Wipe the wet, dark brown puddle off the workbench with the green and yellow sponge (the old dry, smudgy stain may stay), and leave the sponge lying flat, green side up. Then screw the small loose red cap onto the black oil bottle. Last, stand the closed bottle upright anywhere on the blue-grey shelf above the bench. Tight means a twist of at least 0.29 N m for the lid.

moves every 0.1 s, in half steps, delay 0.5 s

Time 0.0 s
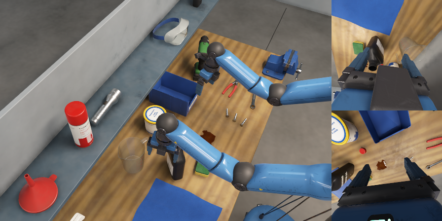C550 R556773514493600502565503576094e627743479 L507771418496600507404495528094e576741382

hold
R500506488497506502500
R497520472491514505500
R495536449484522508500
R496548428475532508497 L502498499
R499556412468540505500
R502556406464542503496
R502554403463542497500
R506552401461542493500
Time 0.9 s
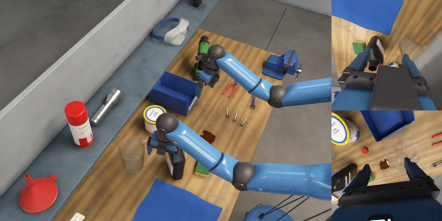C550 R555776510490599498570509571094e628744478 L507771418496600507404495528094e576741382

R506554401460540491500
R506552401460540487500
R509552402460538484500
R507550400459536483496
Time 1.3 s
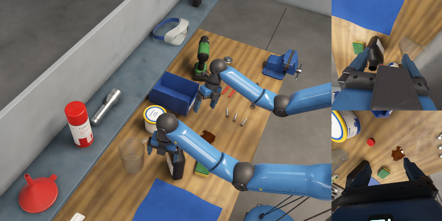C550 R555788491484596478587525543090e634753472 L507771418496600507404495528094e576741382

R508548404460534480500
R506544410463532480500
R505538427469524484500
R504526449477516488500
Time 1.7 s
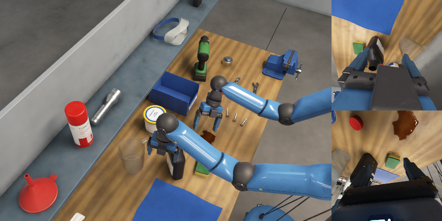C550 R556800469481588456597524506090e640759467 L507771418496600507404495528094e576741382

R504514472486510492500
hold
hold
hold
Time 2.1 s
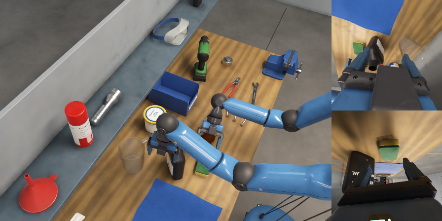C550 R558811448480575437597507477086e645764461 L507771418496600507404495528094e576741382

hold
R497516490
R492534479
R490546476
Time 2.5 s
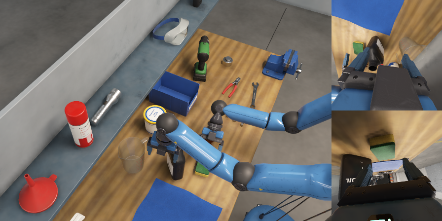C550 R558813443479570432596500471086e647765460 L507771418496600507404495528094e576741382

R492550479500502500500
R495544484
R497532490
R498518497
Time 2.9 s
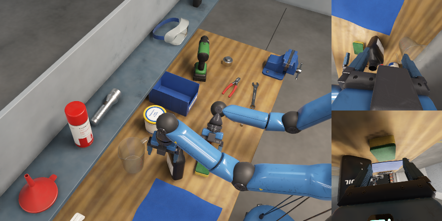C550 R558816442479570432596500471086e646764460 L507771418496600507404495528094e576741382

hold
R502500499
R502498499500500500460
R502498499500500500460
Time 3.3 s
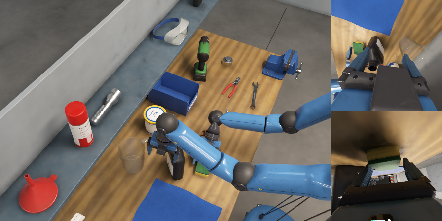C550 R556826438479570432595500470086e643763458 L507771418496600507404495528094e576741382

R500500500500500500460
hold
R500498500501500502462
hold
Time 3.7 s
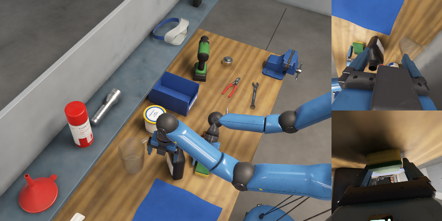C550 R556827437479570432595500470086e642762458 L507771418496600507404495528094e576741382

hold
hold
R500502500
hold
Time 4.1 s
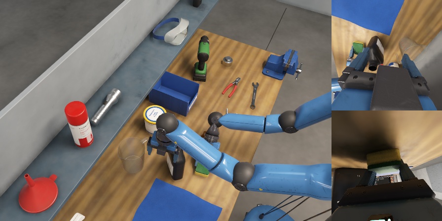C550 R556827437479570432595500470055e642762458 L507771418496600507404495528094e576741382

hold
hold
R502484503
R507468512499504498500
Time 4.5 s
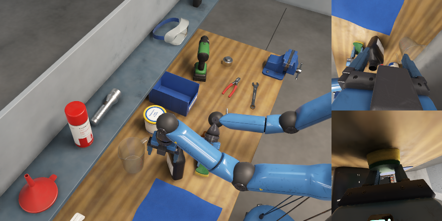C550 R556827437478570432595501470040e643763458 L507771418496600507404495528094e576741382

R518472541500512500500
R533486571500518500500
R542494589500522500500
R543498595500524500500
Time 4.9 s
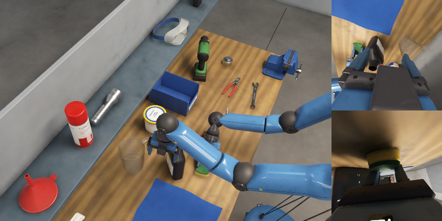C550 R556827437478570432595501470039e643763458 L507771418496600507404495528094e576741382

R543500595500524500500
R541502592500524500500
R536510583500520500500
R531518570500516500500
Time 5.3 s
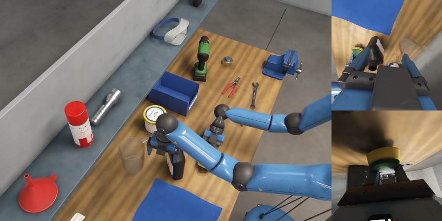C550 R561822449472570435592500460039e650767460 L507771418497600507404495528094e576741382

R510524548500510500500
R487528529
R467518527
R457508533502502499500
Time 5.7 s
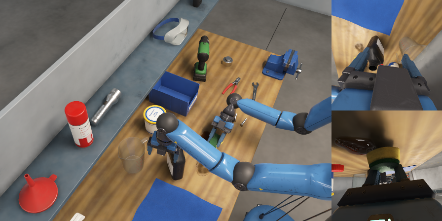C550 R570822469460570441583500444039e661770463 L507771418496600507404495528094e576741382

R450504537
R449504540
R449504540
R450504533
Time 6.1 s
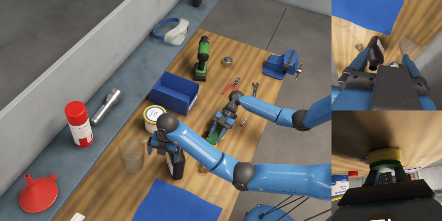C550 R571827479457570443580500440040e661770467 L507771418496600507404494528094e576741382

R459502501
R473502467
R504504453
R535502453
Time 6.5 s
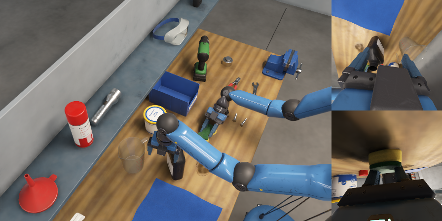C550 R561827487457570443579500439040e649762475 L507771418496600507404494528094e576741382

R549502454
R553504456
R554504458
R550500456
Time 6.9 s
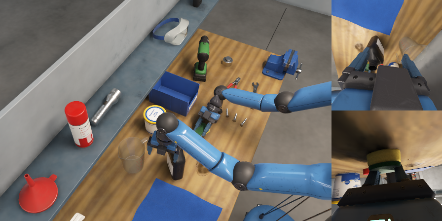C550 R554827486457570444579500439040e640755479 L507771419496600507404495528094e576741382

R532480455499494498500
R506462452499488498500
R481470430498482501500
R465488407498474501500
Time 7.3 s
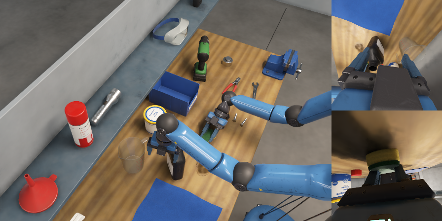C550 R563827477456571445579501439040e653766470 L507771418496600507404495528094e576741381

R461498400499470498500
R460498403500472500500
R464504409500474500500
R471510424500478500500
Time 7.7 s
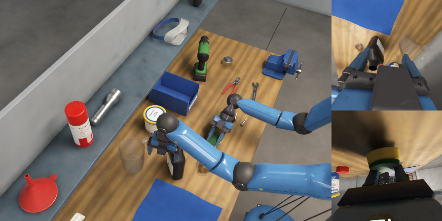C550 R568822467460571442582501443039e661770463 L507771418496600507404495528094e576741382

R484520454498486501500
R495526484
R502518499
R501506502
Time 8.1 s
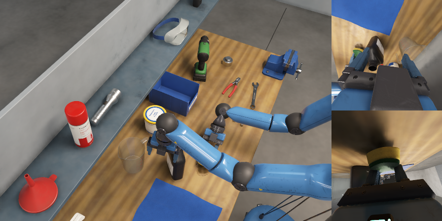C550 R559822446473571435592500462039e651767460 L507771418496600507404495528094e576741382

hold
R501502502502500499500
hold
hold
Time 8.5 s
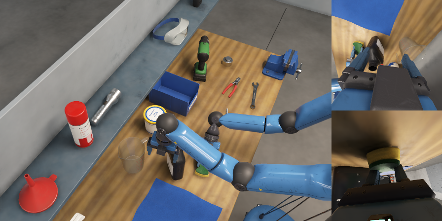C550 R556827437479570432595500470039e643763458 L507771418496600507404495528094e576741382

R503502501500500500540
R503502501500500500540
R501502502500500500540
R501502502500500500534
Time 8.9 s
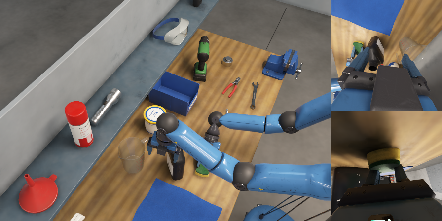C550 R556827437479570432595500470039e642762458 L507771418496600507404495528094e576741382

R500500500
hold
R502496499
R501482502
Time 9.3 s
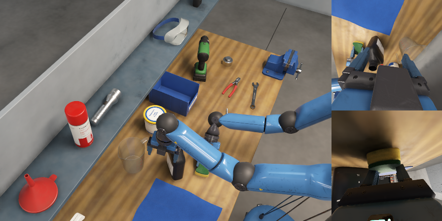C550 R556827437479570432596500470055e643763458 L507771418496600507404495528094e576741382

R501464506503500501500
R496444516509498504500
R490436527518494510496
R478452541537486520500
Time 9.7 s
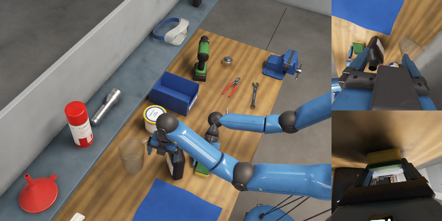C550 R556827437479570432596500470080e642762458 L507771418496600507404495528094e576741382

R466472556556480527494
R460484561562474530500
R460492561566472528497
R458494562567472525500
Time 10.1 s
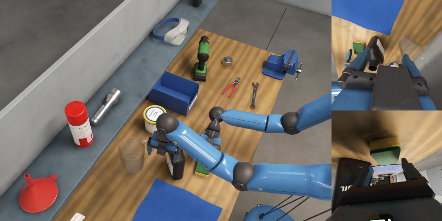C550 R555818440478573436596504472080e645764458 L507771418496600507404495528094e576741382

R458494562567472523497
R460494561569470517500
R461492563571470513497
R461490563572472511500
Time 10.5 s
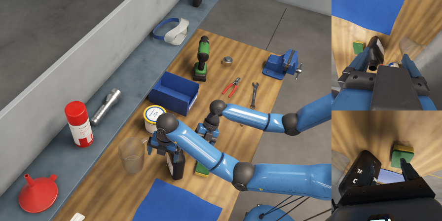C550 R548812452470589465595531495071e644764456 L507771418496600507404495528094e576741382

R462490560571472506500
R464490557568476501500
R467490550561478501497
R475492536547484500500
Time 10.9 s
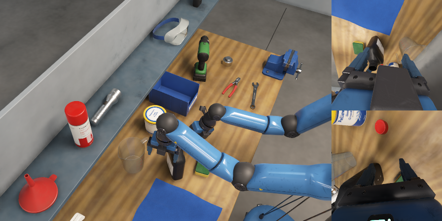C550 R539811466459591504587537534065e642763453 L507771418496600507404495528094e576741382

R484496524532490499500
R493498511516496500500
hold
hold
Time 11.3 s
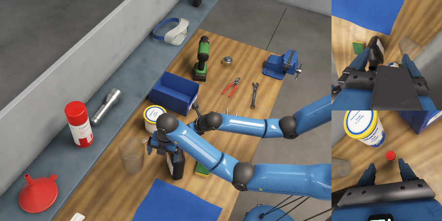C550 R531808479452578540576514564062e639761450 L507771418496600507404495528094e576741382

L500500500
R500510500e500510500 L500510500e500510500
R500524500e500524500 L500522500e500524500
R500530500e500534500 L500530500e500532500
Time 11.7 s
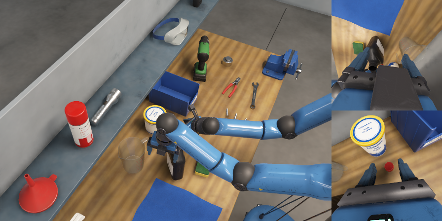C550 R528807483450570551571500570062e637760449 L507771418496600507404495528094e576741382

R500526500e500530500 L500526500e500528500
R500514500e500516500 L500514500
L502502499
hold
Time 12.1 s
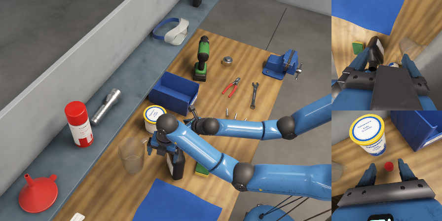C550 R528809483450570551572500570062e637760449 L507773418496600507404495528094e576742382

hold
hold
R494516506
R489534513
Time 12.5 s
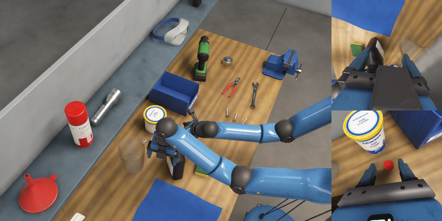C550 R528814483450570551572500570062e637766449 L507778418496600507404495528094e576748382

R487548517
R485552518
R487544513
R491530508
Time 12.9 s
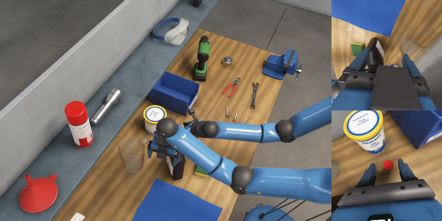C550 R528814483450570551572500570062e637766449 L507777418496600507404495528094e576748382

R498516504
hold
hold
R500498500500500500460
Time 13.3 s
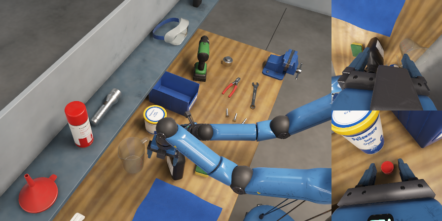C550 R524825487450570551572500570062e631762451 L507778418496600507404495528094e576748382

hold
hold
hold
hold
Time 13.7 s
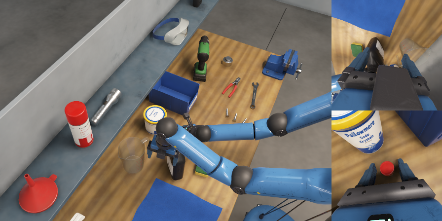C550 R524828488450570551572500570062e628758452 L507778418496600507404495528094e576748382

hold
hold
hold
hold
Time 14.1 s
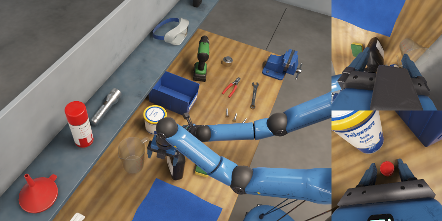C550 R524828488450570551572500570052e628758452 L507778418496600507404495528094e576748382

hold
R503480498 L505504497507516503500
R506456494 L510508494515534510500
R513434476 L515512491524554516500
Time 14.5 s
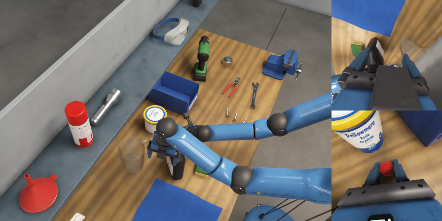C550 R524828488450570551572500570039e628758452 L507778418496600507404495528094e576748382

R518420456 L521516488528570523500
R523418442502500499500 L526518485528578532500
R523418433 L528520488530580538500
R522420428 L527520491527578542500
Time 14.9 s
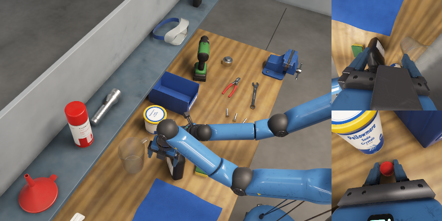C550 R524825488450570551572500570039e629759451 L507778418495599511407492536094e577749381

R520420428 L526520493524576548500
R517424427 L527520495523572554500
R516422425502500499500 L528520497522570559500
R516420425 L528520500520566565500
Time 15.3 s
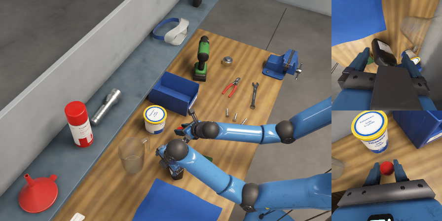C550 R528808478450570551571500570039e637766448 L512782415488593535442465573094e585761371

R515420424 L529522501519562570500
R512422423 L528524504516558577500
R506426421 L526526508513552581500
R489444420 L523530512511544580500
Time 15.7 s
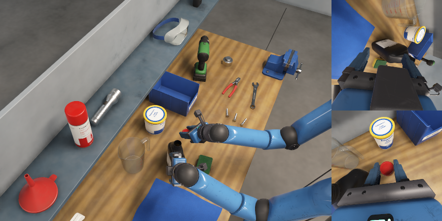C550 R532791462450570551571500570039e640768441 L518786414482578560507440580094e598772362

R472462426 L517530513509538576500
R469482444498500501500 L512526512505526562500
R474494464 L507518508502516543500
R484500484 L505508504502508522500
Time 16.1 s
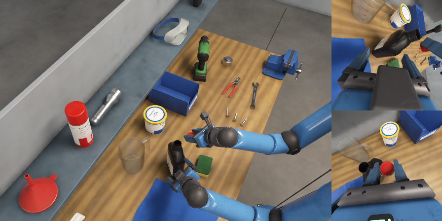C550 R536774445450569552571499570039e637765434 L524791414477557579570453554094e612778355

R492500495
L501500502
R502498499 L501500502
hold
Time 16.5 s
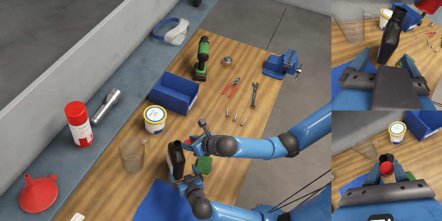C550 R530767431450569552571499570039e630757426 L528797417473539588595494532094e622781353

hold
R488502514
R473506528
R464508538
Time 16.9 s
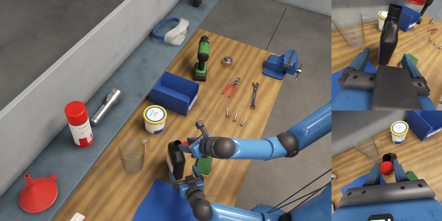C550 R529767430450569551571500570039e628756424 L528798417473537589596500529094e623781353

R465512539
R478516525
R492518510
R498520501
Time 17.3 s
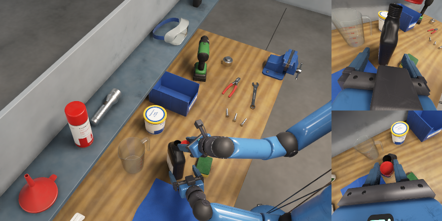C550 R527767431450569551571500570039e628755425 L528798417473537589596500529094e623781353

R502522499
R502520499
R500520500
R500514500
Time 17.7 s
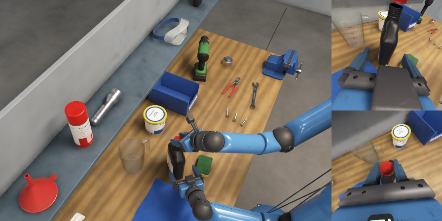C550 R521770438450570551571500570039e624752428 L528798418473537589596500530094e623781353

hold
hold
R500502500500500500520
hold
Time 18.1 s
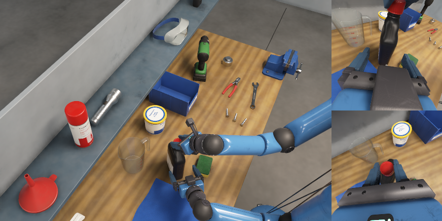C550 R521775438450569551571500570039e625753428 L528798417473537589596500529094e623781353

hold
hold
hold
hold
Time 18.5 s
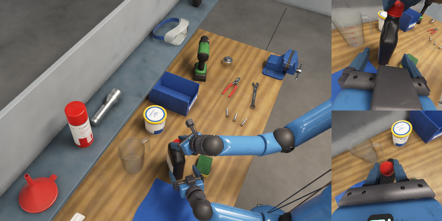C550 R521776438450569551571500570039e625754428 L528798417473537589596500529094e623781353

R503500501499500498500 L501500502
R502500499495498491500 L497502518
R500500500487496482500 L489502537500498500500
R500504500477492469500 L483504557
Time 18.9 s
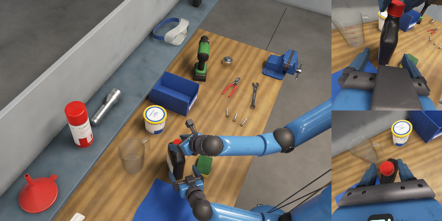C550 R521776438450570551571500570059e625754429 L528798417473537589596500530094e623781353

R502506499471488459500 L479506571500498500500
R503504498466484455500 L478504572
R504504495463482454500 L479502566
R506502494463484457500 L485500549
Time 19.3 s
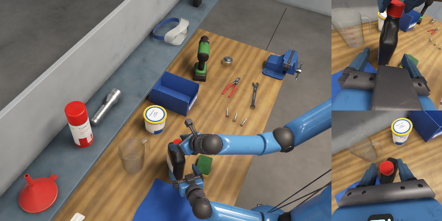C550 R521776438452573549570499571059e625753429 L527798420472537589595500530094e622781353

R506500494466486462500 L491500531500500500460
R504500495475488473500 L495498515500500500460
R502502496482492483500 L499498503500500500460
R503502498489496490500 L502498499
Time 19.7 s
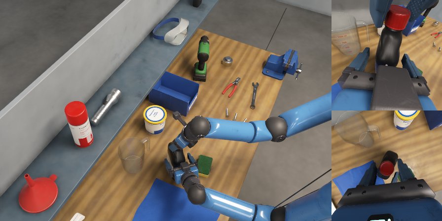C550 R521778437474593526562495578059e615742433 L523799435472537588595500531094e617780358

L502498499500500500460
L500498500500500500460
L500500500500500500472
hold
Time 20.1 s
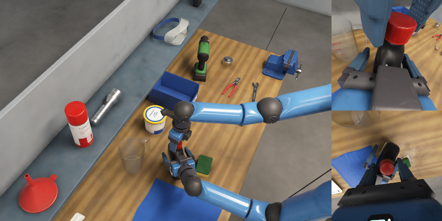C550 R522779436497600503553499585059e604722440 L520799441472537588595500531094e612778361

hold
hold
R502500499500500500494
hold
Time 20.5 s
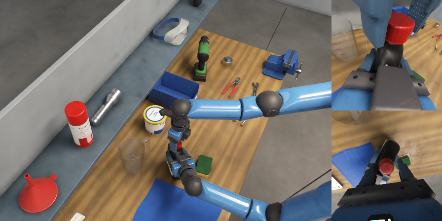C550 R522778436500600500552500585059e602715441 L521799441472537588595500531062e612778361

R500498500500500500494
hold
hold
R500500500500500500494
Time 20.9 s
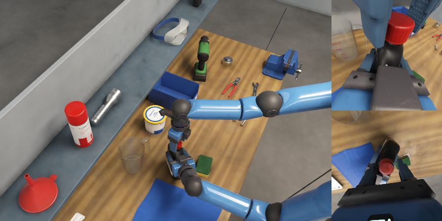C550 R522779436500600500552500585059e602715441 L521799441472537588595500531062e612778361

hold
R500500500500500500494
hold
hold
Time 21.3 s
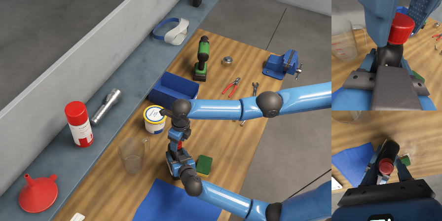C550 R522778436500600500552500585053e602715441 L521799441472537588595500531062e612778361

R500500500500500500494
hold
R500500500500500500494
hold
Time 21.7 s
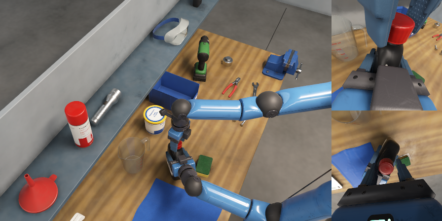C550 R522779436500600500552500585047e602715441 L521799441472537588595500531062e612778361

hold
hold
R501500502500510500494
R501500502500530500500
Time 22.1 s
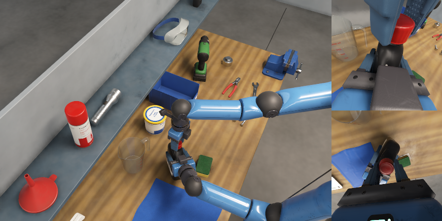C550 R522779436500600500552500585039e602715441 L521799441472537588595500530062e612778361

R501500502500554500500
R500500500500576500500
R500500500500592500500
R501500502500600500500
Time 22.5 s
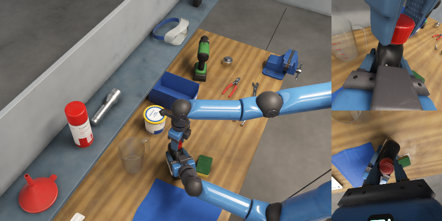C550 R522779436500600500553500585039e602715441 L521799441472537588595500530062e612778361

R501500502500602500500
R501500502500602500500
R501500502500602500500
R501500502500602500500
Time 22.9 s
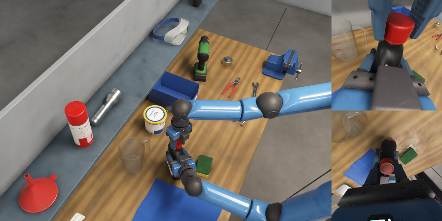C550 R522779436500600500585500552039e602716441 L521799441472537588595500530062e612778361

R501500502500602500500
R501500502500602500500
R501500502500602500500
R501500502500602500500
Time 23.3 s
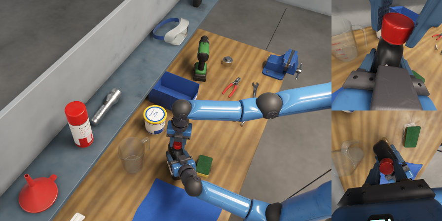C550 R522779436500600500598500478039e602717441 L521799441472537588595501530062e612778361

R501500502500602500500
R500500500500602500500
R500500500500602500500
R500500500500602500500
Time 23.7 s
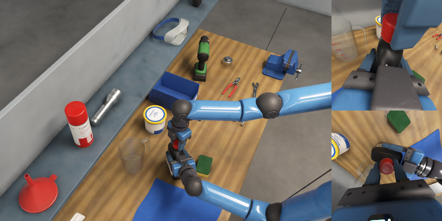C550 R522779436500600500555500416039e602717441 L521799441472537588595501530062e612778361

R501500502500602500500
R503500501500602500500
R502500499500602500500
R500500500500602500500
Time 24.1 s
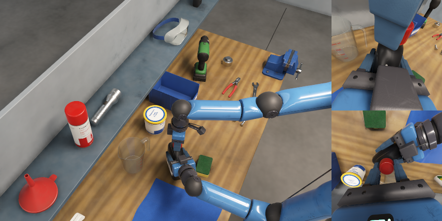C550 R522779436500600500480500402039e602716441 L521799441472537588595501530062e612778361

R500500500500602500500
R500500500500602500500
R500500500500600500500
R500500500500596500500
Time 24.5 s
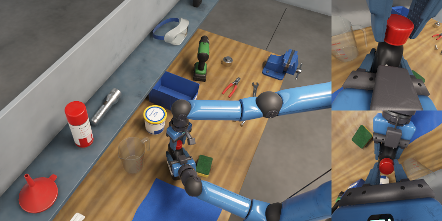C550 R522779436500600500417500444039e602715441 L521799441472537588595501530062e612778361

R500500500500584500500
R500500500501564502500
R500500500500542500500
R500500500500522500500
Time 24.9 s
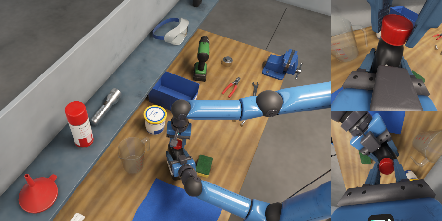C550 R522779436500600500402500518039e602714441 L521799441472537588595500530062e612778361

L500500500500494500500
hold
hold
R500500500500504500525
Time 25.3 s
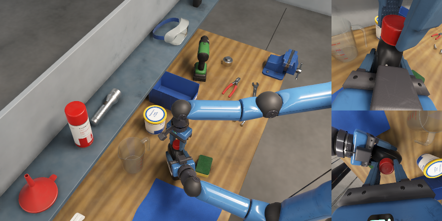C550 R522779436500600500424500565039e602715441 L521799441473537589596500529062e612778361

hold
hold
L500500500
hold
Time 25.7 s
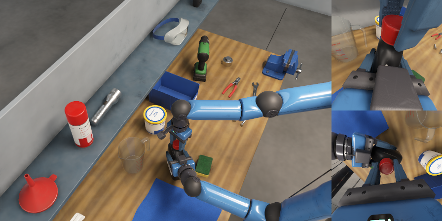C550 R522779436500600500427500569039e602715441 L521799441473537589596500529062e612778361

hold
R500492500499502503500
R500478500499502510500
R501468502499500514500
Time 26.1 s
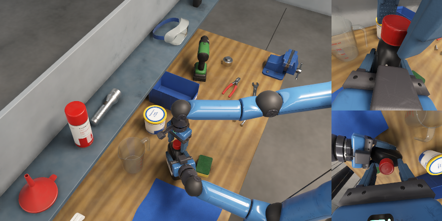C550 R522779436500600500428500570064e602714441 L521799441471537588595501531062e613778361

R513458518499498514500
R524446539497498514503
R527448565499500514500 L500488500
R524460586502500515500 L500474500
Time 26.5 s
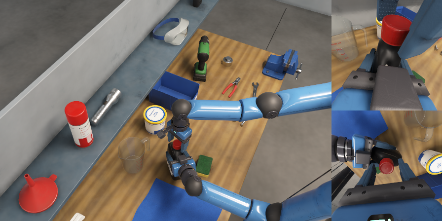C550 R522778436498600500429499570064e602716441 L521799441471537588595500531062e613778361

R517480597506500517500 L498448504
R509494604510500520504 L501426509501498502500
R506502606513502522500 L501410518501496502500
R504504607513502522500 L500402528503496501500
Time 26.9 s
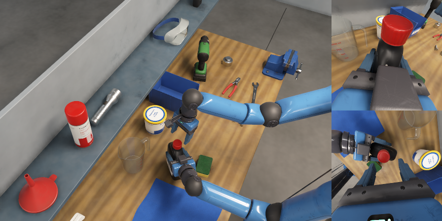C550 R525768442486599498429492570064e609733444 L521799441471537588595500531062e613778361

R501506607513502522500 L497398534503494501500
R498506606513502522500 L497398537501494502500
R498506606515502521500 L498398539501494502500
R500506605514502524503 L498396539501494502500
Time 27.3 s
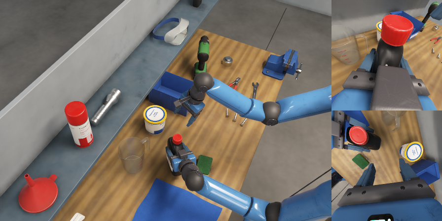C550 R527764464472596503431478569068e614743453 L520789442470538587595500532062e612778361

R500506600513502522500 L498396536500494500500
R500508593512502521500 L500396535500494500500
R500504574510502517500 L498396536503494501500
R502504550507502512500 L498396536504494502500
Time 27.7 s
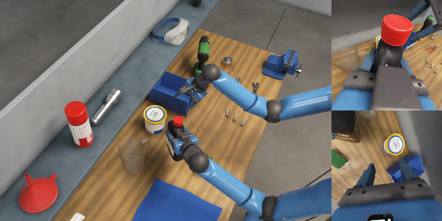C550 R527766487457589513437460567068e621750462 L519767450467538586593500536062e607775366

R501502525504502507500 L498398536501494502500
L497398534500494500500
L497396534503494501500
R503496498 L500398535503494501500
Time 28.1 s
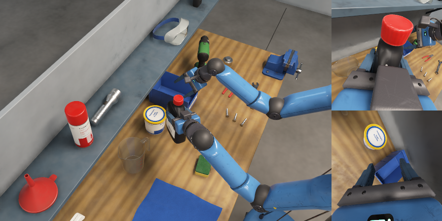C550 R527768509444580522446444563071e627754469 L518746459463539584591500541062e599769374

L500398535501494502500
L501396537501494502500
L494402541501494502500
L483408545501494502500
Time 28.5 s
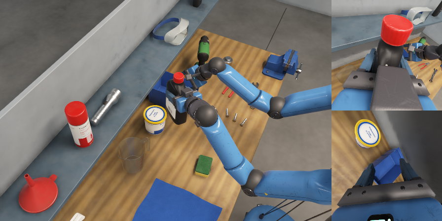C550 R526769514441577524449441562071e629755472 L517724467459538583589500545062e590759385

L468426552501494502500
L453446558501494502500
L441470561
L436486560502498499500
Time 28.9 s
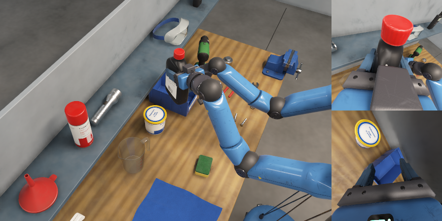C550 R526768514441577524449441562071e629755471 L516703476455538581587500549062e583745396

L433498556502498499500
L436500553501498502500
L445506545501498502500
L457516533
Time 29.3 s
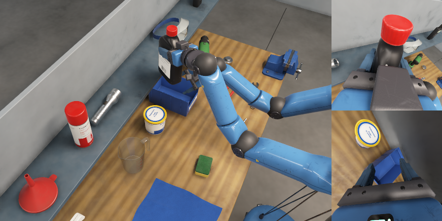C550 R527768514441577524449441562071e629755471 L507689488451537579585500553062e578728405

L470524520
L485522507500498500500
L495512499
L500502496
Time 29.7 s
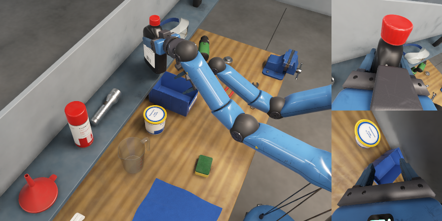C550 R526769514441577524449441562071e629755471 L492690502450538578584500554062e574710409

L501496495501500502500
L504494495
hold
hold
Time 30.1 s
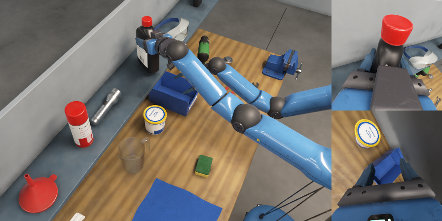C550 R526769514441577524449441562071e629755471 L486696506450538578584500554062e573699410

hold
R503496498
R505494497 L507490496
hold
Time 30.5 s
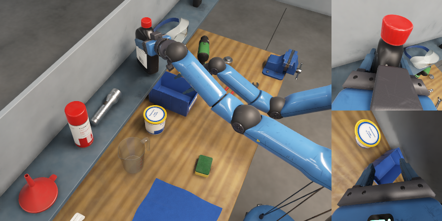C550 R526769514441577524449441562071e629755471 L486696506449537578584500555062e573699410

R505496497
hold
hold
L503500498
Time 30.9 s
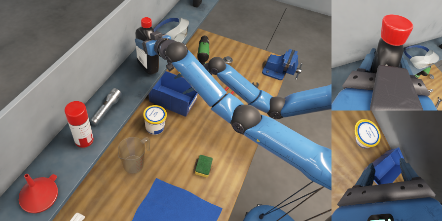C550 R526768514441577524449441562071e629755471 L486697506449538578584500555062e573699410

L503508498
L505514497
L505510497
L505502497
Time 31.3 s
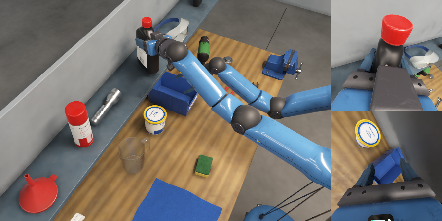C550 R527768514441577524449441562071e629755471 L486696506449537578584500555062e573700410

hold
L503500498
hold
L502502499499500498532
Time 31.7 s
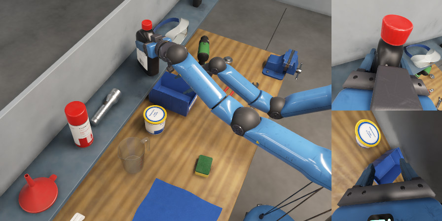C550 R527768514441577524449441562071e629755471 L486699506449537578584500555062e573702410

hold
hold
hold
hold
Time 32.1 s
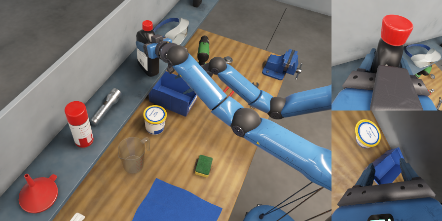C550 R527768514441577524449441562071e629755471 L487699506449537578584501555062e573703410

hold
L501500497
L508498486
L519498473
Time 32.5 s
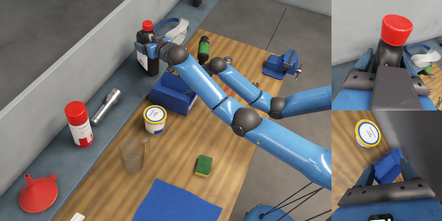C550 R527768514441577524449441562071e629755471 L487700506449537578584500555086e573703410

L530496454
L541494440
L546494433
L546496428499500498500
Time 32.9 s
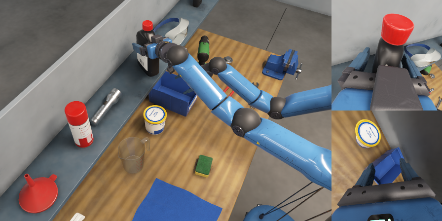C550 R527768514441577524449441562071e629755471 L487700505449538578584500554094e573703410

L548498425492500495500
L549500426489500493500
L547504430485500490500
L542506435484502489500
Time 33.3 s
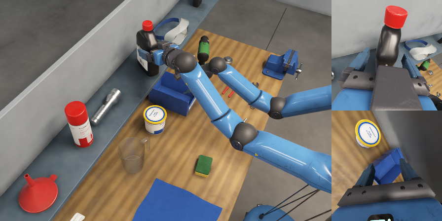C550 R527768514441577524449441562071e629755471 L494699495449538578584500555094e575719407

L532502453488502491500
L521502469491500493500
L510502485493500497500
L504500495
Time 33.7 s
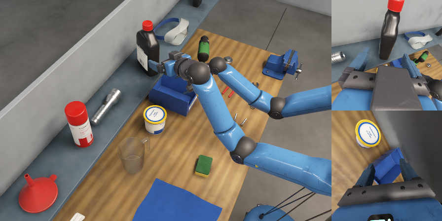C550 R527768514441577524449441562071e629755471 L505699478450544575583500555094e576731401

hold
hold
hold
L500500500
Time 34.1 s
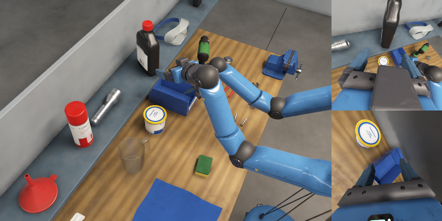C550 R527768514441577524449441562071e629755471 L511700469453552571584500555094e576733399

L498500501
L498500501
hold
hold
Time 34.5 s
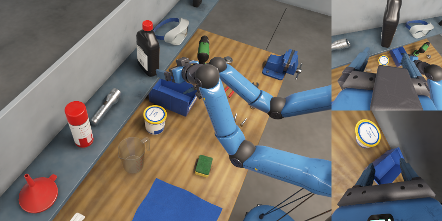C550 R527768514441577524449441562071e629755471 L511700469454553571584500555094e576733399

hold
hold
hold
hold
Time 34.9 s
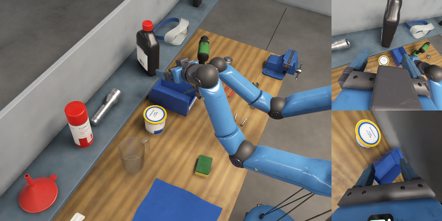C550 R527768514441577524449441562071e629755471 L510700469454553571584500555094e576733399

hold
hold
hold
hold
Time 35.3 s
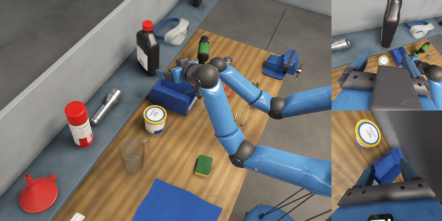C550 R527768514441577524449441562071e629755471 L510700469454553571584500555094e576733399

hold
hold
hold
hold
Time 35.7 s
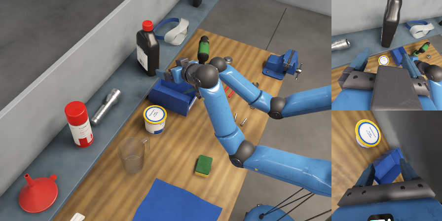C550 R527768514441577524449441562071e629755471 L510700469454553571584500555094e576733399

hold
hold
hold
hold
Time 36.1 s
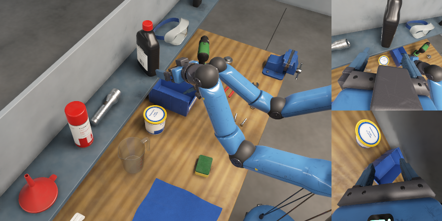C550 R527768514441577524449441562071e629755471 L510700469454553571584500555094e576733399

hold
hold
hold
hold
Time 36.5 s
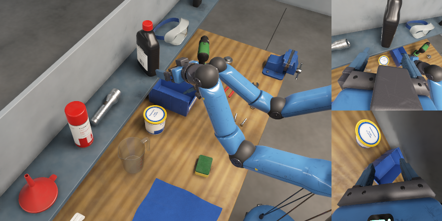C550 R527768514441577524449441562071e629755471 L510700469454553571584500555094e576733399

done
